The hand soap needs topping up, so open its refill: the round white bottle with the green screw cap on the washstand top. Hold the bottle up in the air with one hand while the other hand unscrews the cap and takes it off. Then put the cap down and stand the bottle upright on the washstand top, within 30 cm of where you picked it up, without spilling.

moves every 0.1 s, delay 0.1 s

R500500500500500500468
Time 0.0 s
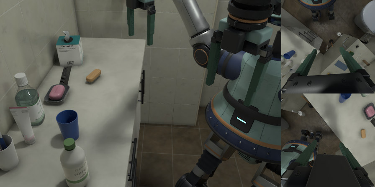C537 R499589439500600500435500576080e530557497 L544579354500600499565500424080e608553357

R498501498500508500500e496502499 L496505502503496501500
R496503495500519500500e495502497 L489512505508490503500
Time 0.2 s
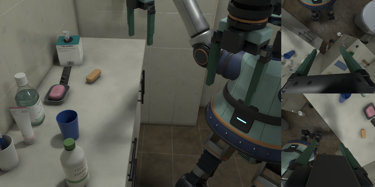C537 R499589439500600500436500577075e530557497 L544579355500600500566500425080e608553357

R492506491500534500500e499496492 L480521507513483505500
R490508487500548500500e497496489 L472529509519476506500
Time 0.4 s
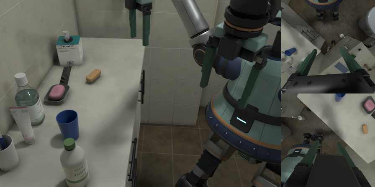C537 R497590438500600500451500587057e529557496 L541583356496600507572508432080e608554355

R488508484500555500500e492499488 L467532511522472508500
R487509484499557500500e490501487 L464533511523471508500
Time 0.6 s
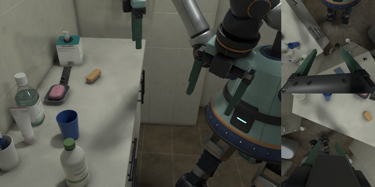C537 R495592435500600500489500599048e529556494 L534590358488597521584521449080e608556350

R488509485499557500500e490503488 L463531512523471508500
R488509485500558500500e488504488 L462531511523470509500
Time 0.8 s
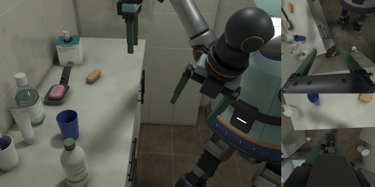C537 R492594431500600500531500595048e526556491 L526597361477592533591533473080e610558345

R487509485500557500500e487504488 L461530509523470509500
R488509485500557500500e488505488 L461530508523470509500
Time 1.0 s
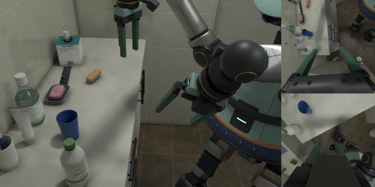C537 R489596428500600500569500573048e524557488 L518604363463583541591541500080e612560340

R488509485499558500500e489505488 L460530508522471508500
R487509485500558501500e489505487 L460529507522471508500
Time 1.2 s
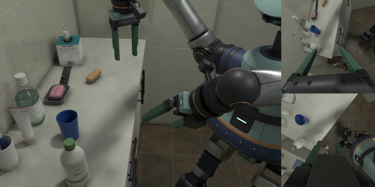C537 R487598425501600500593499537048e521558485 L509611365448573545585544528080e613562336

R488509485500557500500e489505486 L459528505522470509500
R488509485499557500500e490506487 L459528504522470509500
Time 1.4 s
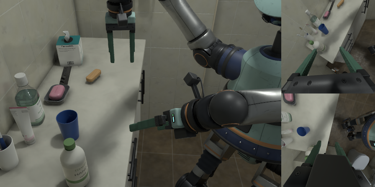C537 R485600422500600500600500505048e519559482 L503615366438565544578543546080e611565334

R488509485499557500500e491506486 L459529504522471509500
R488509485500557500500e491506485 L459528504522471509500
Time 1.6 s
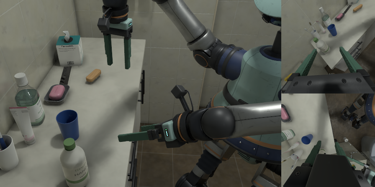C537 R481602418500600500588500452048e516560479 L492623367422550536557536574080e607569333

R488509485500557500500e490507485 L459528503522470508500
R488509485500558500500e490508485 L459529503522470508500
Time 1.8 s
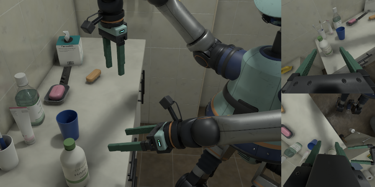C537 R479604415500600500560500420048e514562475 L483629368412540526537524590080e601575333

R489508488500550500500e491507487 L464525503519474508500
R492506491500537500500e493507491 L473518501514481506500
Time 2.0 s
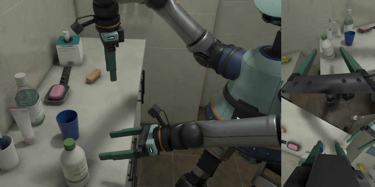C537 R476606412500600500522500402048e512563471 L474636368406532512516510598080e592583335

R496503494500523500500e495506495 L484511501509488504500
R498501498500510500500 L494504501
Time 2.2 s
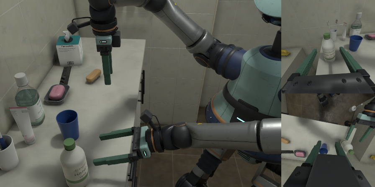C537 R475607410500600500497500400048e510565469 L469639368404527502503501600080e586591337

hold
R500500500
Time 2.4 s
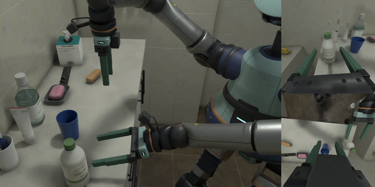C537 R474608410500600500492500400048e510566468 L468639369403526501501500600080e584593338

L499500500
L499500500500499500500
hold
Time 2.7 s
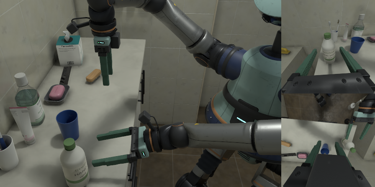C537 R474608409500600500493500400048e510566468 L468639368403526501501500600080e584593338

hold
R500500500500501500500 L498502500
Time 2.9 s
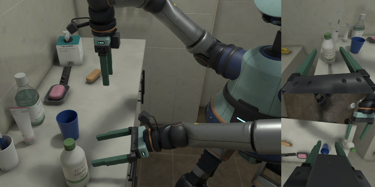C537 R474608409500600500493500400048e510566468 L468639369403526500500500600080e584593338

R500500500500510500500 L487509501
R500500500500521500500e500501501 L474517501
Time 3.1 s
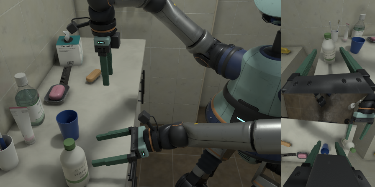C537 R474608410500600500492500400048e510566468 L468640368403526500500500600080e583594339

R500500500500533500500e499502501 L465523501
R500501500500543500500e500501501 L462524501
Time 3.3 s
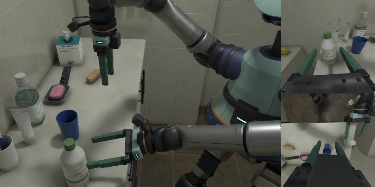C537 R475607409500600500477500403048e510565469 L462643369403526500500500600080e580598342

R500500500500547500500e500500500 L465523501e482540529
R500500500500547500500e500500500 L471519501e486540528
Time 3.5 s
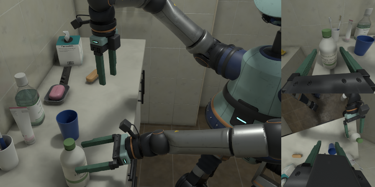C537 R475608409500600500447500415048e510566469 L454649369403526500500500600080e575606348

R500500500500547500500e500500500 L481514500
R500500500500546500500e500500500 L489508500500500500460
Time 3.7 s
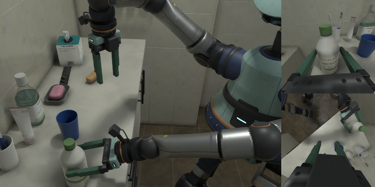C537 R474608409500600500421500439048e510566469 L447653369404526500500500600080e572615354

R500500500500538500500 L495503500500500501460
R500500500500527500500e500500500 L498500500500500501460
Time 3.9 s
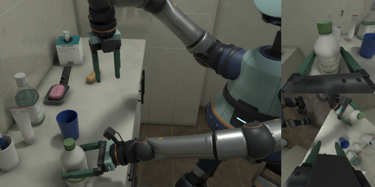C537 R474608409500600500405500470048e510566469 L445655369404526500500500600075e570618359

R501500500500515500500 L499500500500500500490
R500500500 L499500500500500500490
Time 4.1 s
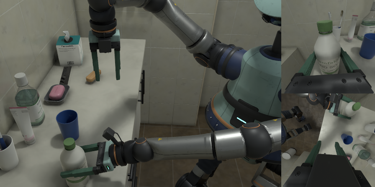C537 R475607409500600500400500491048e510565469 L444655369403526500500500600069e570619359

L500500500500500500490
R500500500
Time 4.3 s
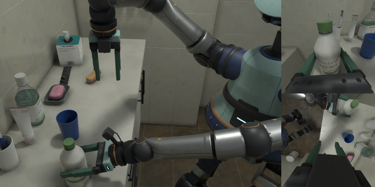C537 R474608410500600500400500496048e510566469 L444655369403526500500500600069e570619359

hold
hold
hold
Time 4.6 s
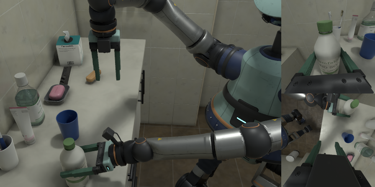C537 R474608410500600500400500495048e510566469 L444655369403526500500500600069e570619359

L500486500
L501471501e501477494
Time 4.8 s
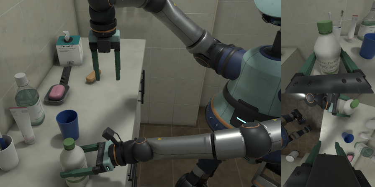C537 R474608409500600500400500495048e510566469 L444655369403526500500500600069e570619359

L504458505e504470489
L507458510e505468491
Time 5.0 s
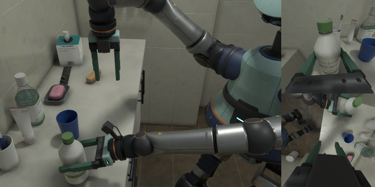C537 R474608410500600500400500495048e510566469 L444647370403526500500500600069e570614358

L505472508e503480495
Le501494498
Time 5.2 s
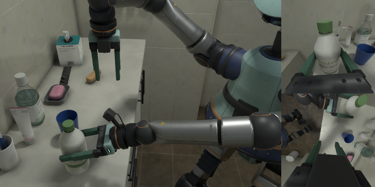C537 R474608410500600500400500495048e510566469 L446639372403526500500500600069e571607356

hold
hold
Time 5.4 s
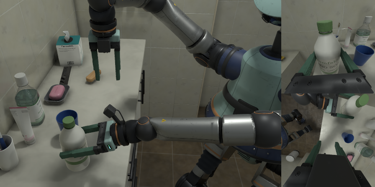C537 R474608409500600500400500495048e510565469 L446638372403526500500500600069e572606355

L507498512500502500500
R500499500500501500500 L514498524500505500500
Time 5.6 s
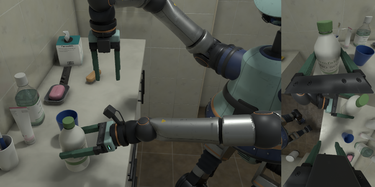C537 R474608409500600500400500495048e510565469 L446638373403526500500500600069e572606355

R501498500 L519497533500507500500
R501498500500502500500 L522497539500508500500
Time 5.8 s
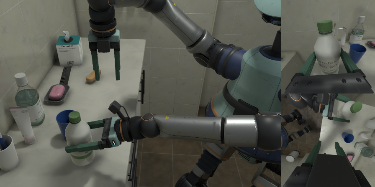C537 R474607409500600500400500496048e510565469 L450638379404526504505500600069e573605353

R500498500 L525498544500508500500
R500498500500502500500 L525498543500508500500
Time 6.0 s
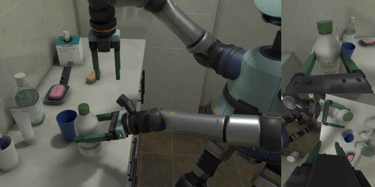C537 R474607409500600500400500498048e510565468 L455637388404526510511500599069e574603351

R500498500e498503500 L524498543500509500500
R500498500500501500500e497504501 L523498541500508500500
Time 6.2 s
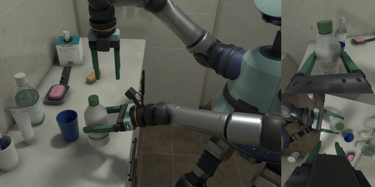C537 R474607409500600500400500499048e510565468 L460637398405526516517500599069e575602349

R500499500500502500500 L519498534500506500500
L514498524500505500500
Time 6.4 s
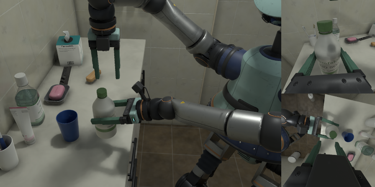C537 R474606409500600500400500500048e510566468 L465636407406526522522500597069e575601349

L507499512
L502499504
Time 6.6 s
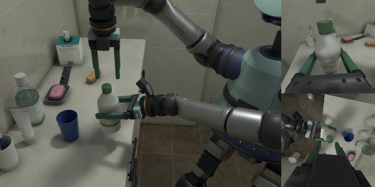C537 R474606409500600500400500501048e510566468 L468636411407526525526500597069e575601350

hold
hold
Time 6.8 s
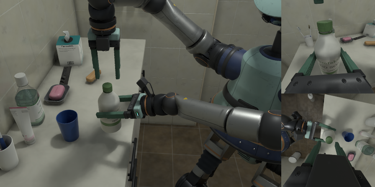C537 R474606409500600500400500501048e510566468 L468636411407526525526500597069e575601350

hold
R498512501500506500500
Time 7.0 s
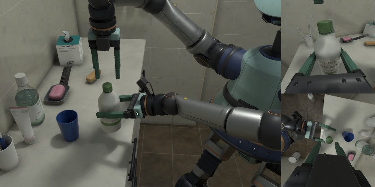C537 R474606409500600500400500501048e510566468 L468636411407526525526500597069e575601350

R497523502499512500500
R497522501499512500500
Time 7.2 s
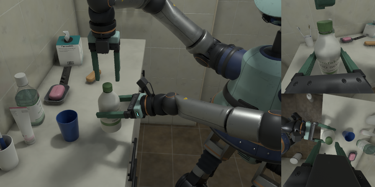C537 R474610410500600500400500507048e509566469 L468636411407526525526500597069e575601350

R499516500500509500460
R500509499500504500460
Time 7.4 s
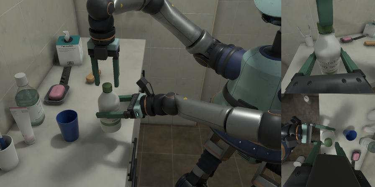C537 R473614410500600500401500515048e508567471 L468636411407526525526500597069e575601350

R500503500500501500460
R500500501500500500465
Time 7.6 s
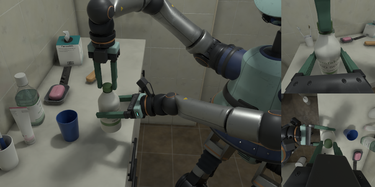C537 R473616410500600500402500517030e508568471 L468636411407526525526500597069e575601350

hold
hold
R500500500500477500500e496506501
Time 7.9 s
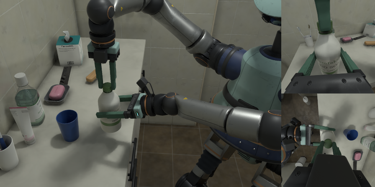C537 R473616410500600500402500517029e508568471 L468636411407526525526500597069e575601350

R500500500500454500500
R501500501501444500500
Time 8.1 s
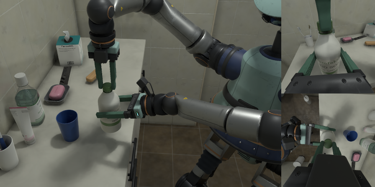C537 R473616410500600500400500505028e507569471 L468636411406526523524500597069e575601350

R501499500500443500500e494508501
R501499500500444500500
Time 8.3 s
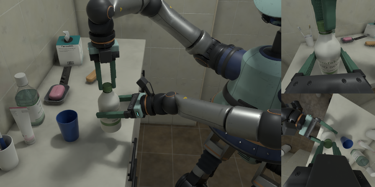C537 R473616410500600500407500464028e506570471 L468636412407526524525500597069e575601350

R500500500500445501500 L500500500500501500500
R500499500500445501500e494508500
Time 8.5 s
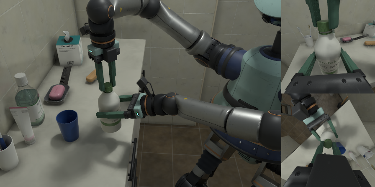C537 R473616410500600500423500436028e505572472 L468636411407526525526500597069e575601350

R500499500501445501500
R500499500501445500500
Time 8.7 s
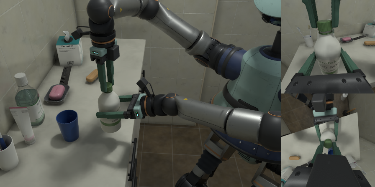C537 R473616410500600500465500406028e504574472 L468636411407526525526500597069e575601350

R500499500500445500500e496506500
R500499500500445501500
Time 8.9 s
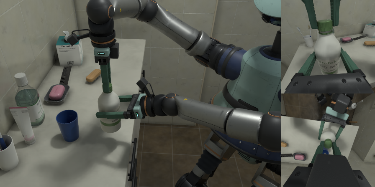C537 R473616410501600500506500400028e503575471 L468636411407526525526499597069e575601350

R500499501500445501500
R500499500500445501500
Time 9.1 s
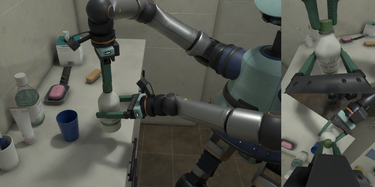C537 R473616410501600500546500411028e502576471 L468636411407526525526500597069e575601350

R500499500500445501500e502497500
R500499500500445501500
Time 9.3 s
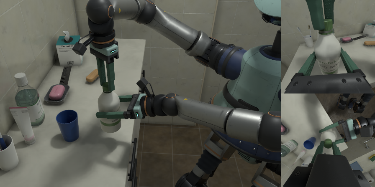C537 R473616410501600500571500430028e502577471 L468636411407526525526500597069e575601350

R500499500500445501500
R500499500500445501500
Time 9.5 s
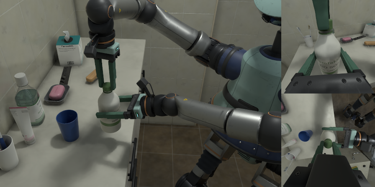C537 R473615410501600500597500475028e502576471 L468636411407526525526500597069e575601350

R500499500499445501500e501498501
R500499500499445501500
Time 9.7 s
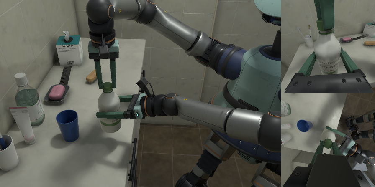C537 R473615410500600501599500517028e502576471 L468636411407526525526500597069e575602350

R500498499500445501500e502497500
R500499499500444500500
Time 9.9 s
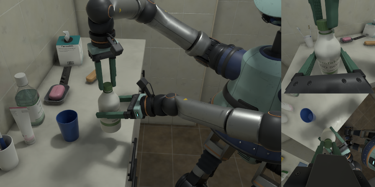C537 R473615410500600500584500555028e502576471 L468636411407526525526501597069e575601350

R500499499499445500500
R500499500499445500500e501500502
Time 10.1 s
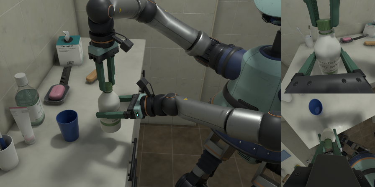C537 R473615410500600501554499584028e502575471 L468636411407526525526500597069e575601350

R501498500499447500500
R501495500499460501500
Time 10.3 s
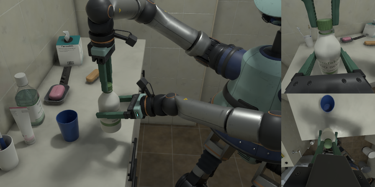C537 R473615410500600501515499599028e502576471 L468636411407526525526500597069e575601350

R500494500500475500500
R500495500501488500500
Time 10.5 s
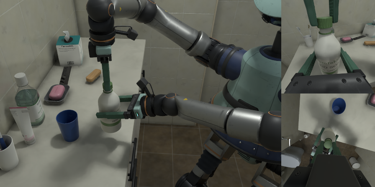C537 R473614410500600499483501599028e502576471 L468636411407526526526500596069e575601350

hold
hold
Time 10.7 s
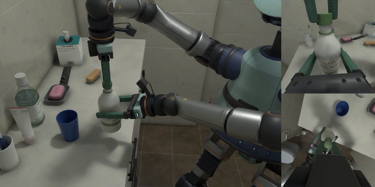C537 R473613410500600500473500596028e503575471 L468636411407526525526500596069e575601350

R500500501500500500500
hold
R500498500
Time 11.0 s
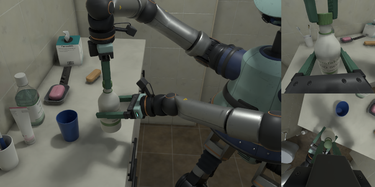C537 R473613410500600500472500596028e503575470 L468636411407526525526500596069e575601350

R501489500500501500500
R500480503500503500500
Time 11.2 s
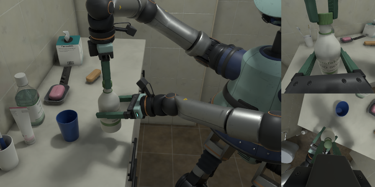C537 R473613410500600500472500596028e503575470 L468636411407526525526500596069e575601350

R497479518500504500500
R493485535500505500500
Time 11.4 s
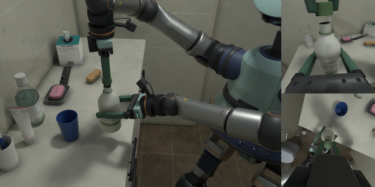C537 R473608410500600500474500597028e504573469 L468636411407526525526500596069e575601350

R491495546500506500500e506499535
R491504549500507500500e509499540
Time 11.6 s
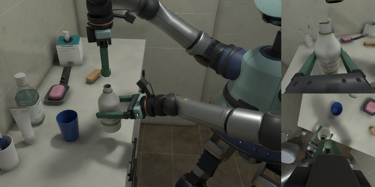C537 R472605418500600500478500597028e505573474 L468636411407526525526500596069e575601350

R491512548500507500500e511501540
R491520545500506500500e512503537
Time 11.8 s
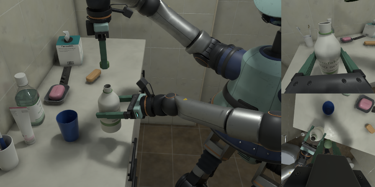C537 R470606428500600500483500599028e506573483 L468636411407526525526500596069e575601350

R493530537501506500500e510506533
R495539526501506500500e504514528
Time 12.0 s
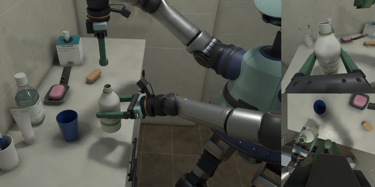C537 R468610438500600499487501599028e509573492 L468636411407526525526500596069e575601350

R497547514500506500500
R498550506500506500500
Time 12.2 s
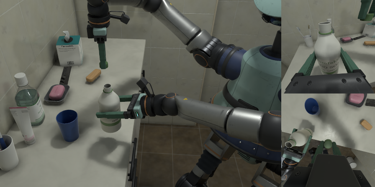C537 R466618444500600500492500600028e510576498 L468636411407526525526500596069e575601350

R499550501500506500500
R500550500500506500500
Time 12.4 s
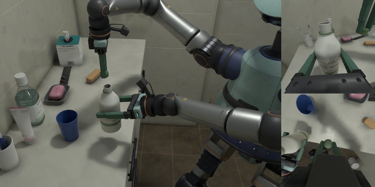C537 R466627446500600500495500600028e509581502 L468636411407526525526500596069e575601350

R500551500500507500500
R500551500499507500500
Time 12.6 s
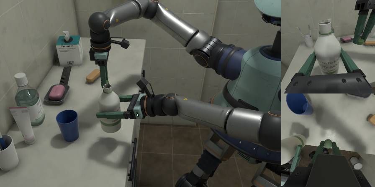C537 R466638446500600500500500600028e508585503 L468636411407526525526500596069e575601350

R500550500499506500500
R500549500500506500500
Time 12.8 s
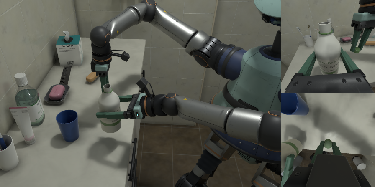C537 R466653446500600500506500600028e507588504 L468636411407526525526500596069e575601350

R500542499500505500500e494512498
R500533499500504501500e495511499
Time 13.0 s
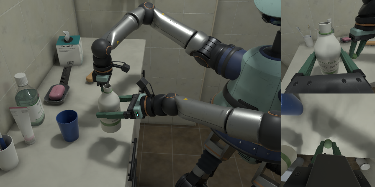C537 R466664446501600500511500599028e505591504 L468636411407526525526500597069e575601350

R500521500
R500513500499501500500
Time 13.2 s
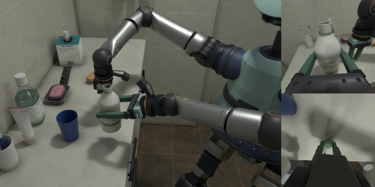C537 R466671446500600500514500599028e504594504 L468636411407526525526500596069e575601350

R500506500
R500501500500501500500
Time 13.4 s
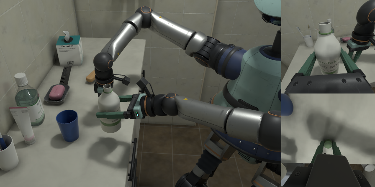C537 R466674446500600500515500599028e504595503 L468636411407526525526500596069e575601350

R500500500
hold
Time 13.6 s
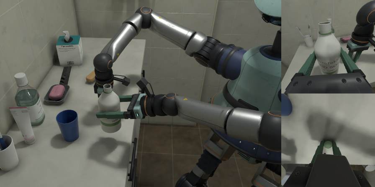C537 R466675446500600500515500599028e503595503 L468636411407526525526500596069e575601350

R500500500500500500522
hold
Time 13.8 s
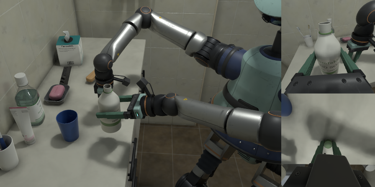C537 R466675446500600500516500599028e503595503 L468636411407526525526500596069e575601350

hold
hold
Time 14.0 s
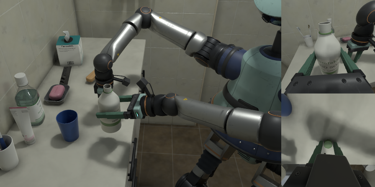C537 R466675446500600500516500599041e503595503 L468636411407526525526500596069e575601350

R500498500 L500499499
R500488500 L495501492500499500500
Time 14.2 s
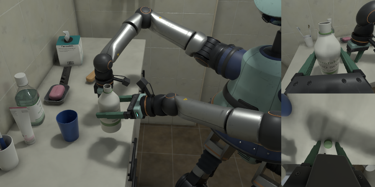C537 R466675446500600500516500599050e503595503 L468636411407526525526500596069e575601350

R500475500 L490503483
R500460502 L484508475500498500500
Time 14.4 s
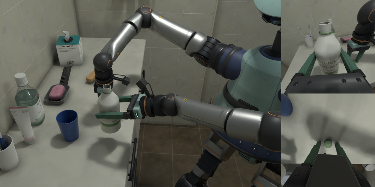C537 R466674446500600500516500599050e504594504 L467636411407526525526500597069e575601350

R501449505500499500530 L480514469500497500500
R501448514 L483524472500497500500
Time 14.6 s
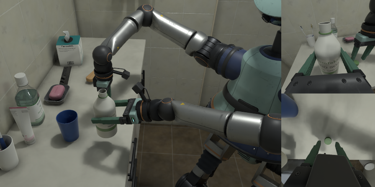C537 R466664446500600500516500599050e505592505 L463638405406526524524500597069e575603349

R501451523 L488531479500497500500
R500455532 L493530489500497500500
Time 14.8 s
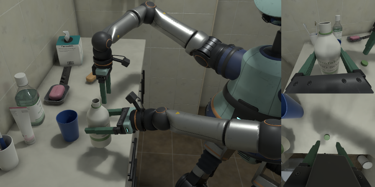C537 R466653449500600499515501599060e508591507 L459643398406526522522500597069e574608349

R500460536 L497523496
R500469532 L500515499
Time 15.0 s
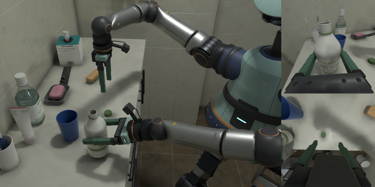C537 R466642455500600499515501599078e510591511 L457651395406526520520500598069e574615349

R500478523e503506506 L501509500
R500489512 L501504500500499500500
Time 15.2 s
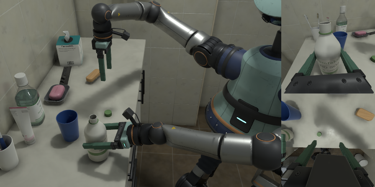C537 R466635462500600499515501599080e512593514 L457654395405526519520500598069e574618349

hold
R500500501
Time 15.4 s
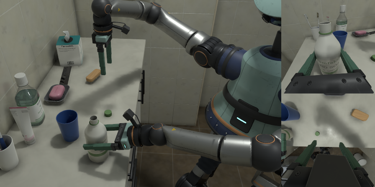C537 R466632465500600499515501599080e512594515 L457655395405526519519500598069e574619349

hold
L500502500500500500511
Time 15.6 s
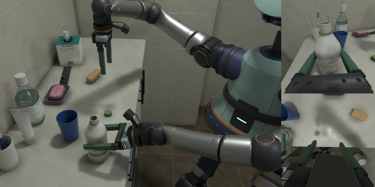C537 R466632465500600499515501599080e512594515 L457655395405526518519500598069e574619349

hold
hold
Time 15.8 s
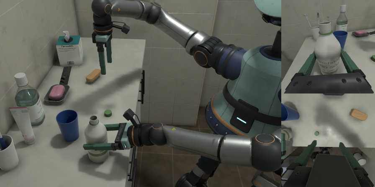C537 R466632466500600500515500599080e512594515 L457655395405526518519500598070e574619349

hold
L502499500
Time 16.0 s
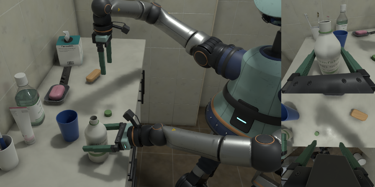C537 R466632465500600500515500599080e512594515 L457655395405526518519500598080e574620349

L511497498
L523494495
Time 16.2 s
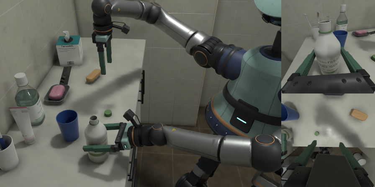C537 R466632465500600500515500599080e512594515 L458655395405526518519500598080e574619349

L537490492
L547487491
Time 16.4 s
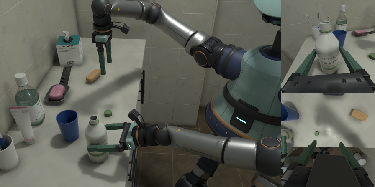C537 R466632465500600500515500599080e512594515 L462654394405526518519500598080e576618344

L551485490
L550486490
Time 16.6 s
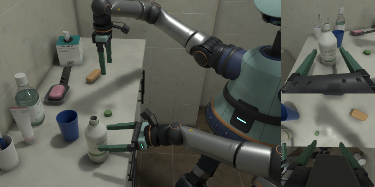C537 R466632465500600500515500599080e512594515 L473651392405526518519500598080e581615336

L541489492
L529492494
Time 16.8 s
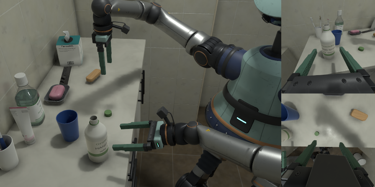C537 R466632465500600500515500599080e512594515 L484648390405526518519500598080e588612329

L514496497
L504499499
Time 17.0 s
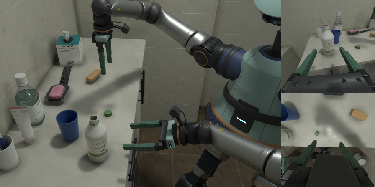C537 R466632465500600500515500599080e512594515 L491646388405526518519500598080e592610325

hold
hold
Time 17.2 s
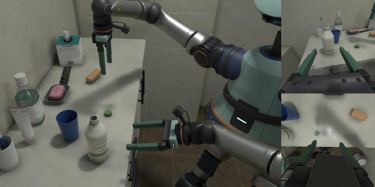C537 R466632465500600500515500599080e512594515 L492646388405526518519500598080e593610324

hold
hold
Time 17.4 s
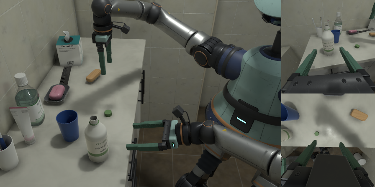C537 R466632465500600500515500599080e512594515 L492646388405526518519500598080e593610324

hold
hold
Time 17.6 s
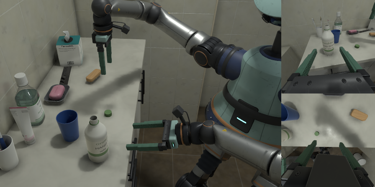C537 R466632465500600500515500599080e512594515 L492646388405526518519500598080e593610324

hold
hold
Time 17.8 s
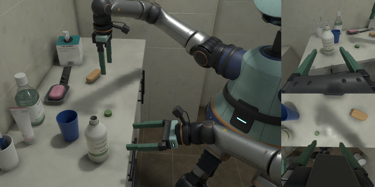C537 R466632465500600500515500599080e512594515 L492646388405526518519500598080e593610324

done
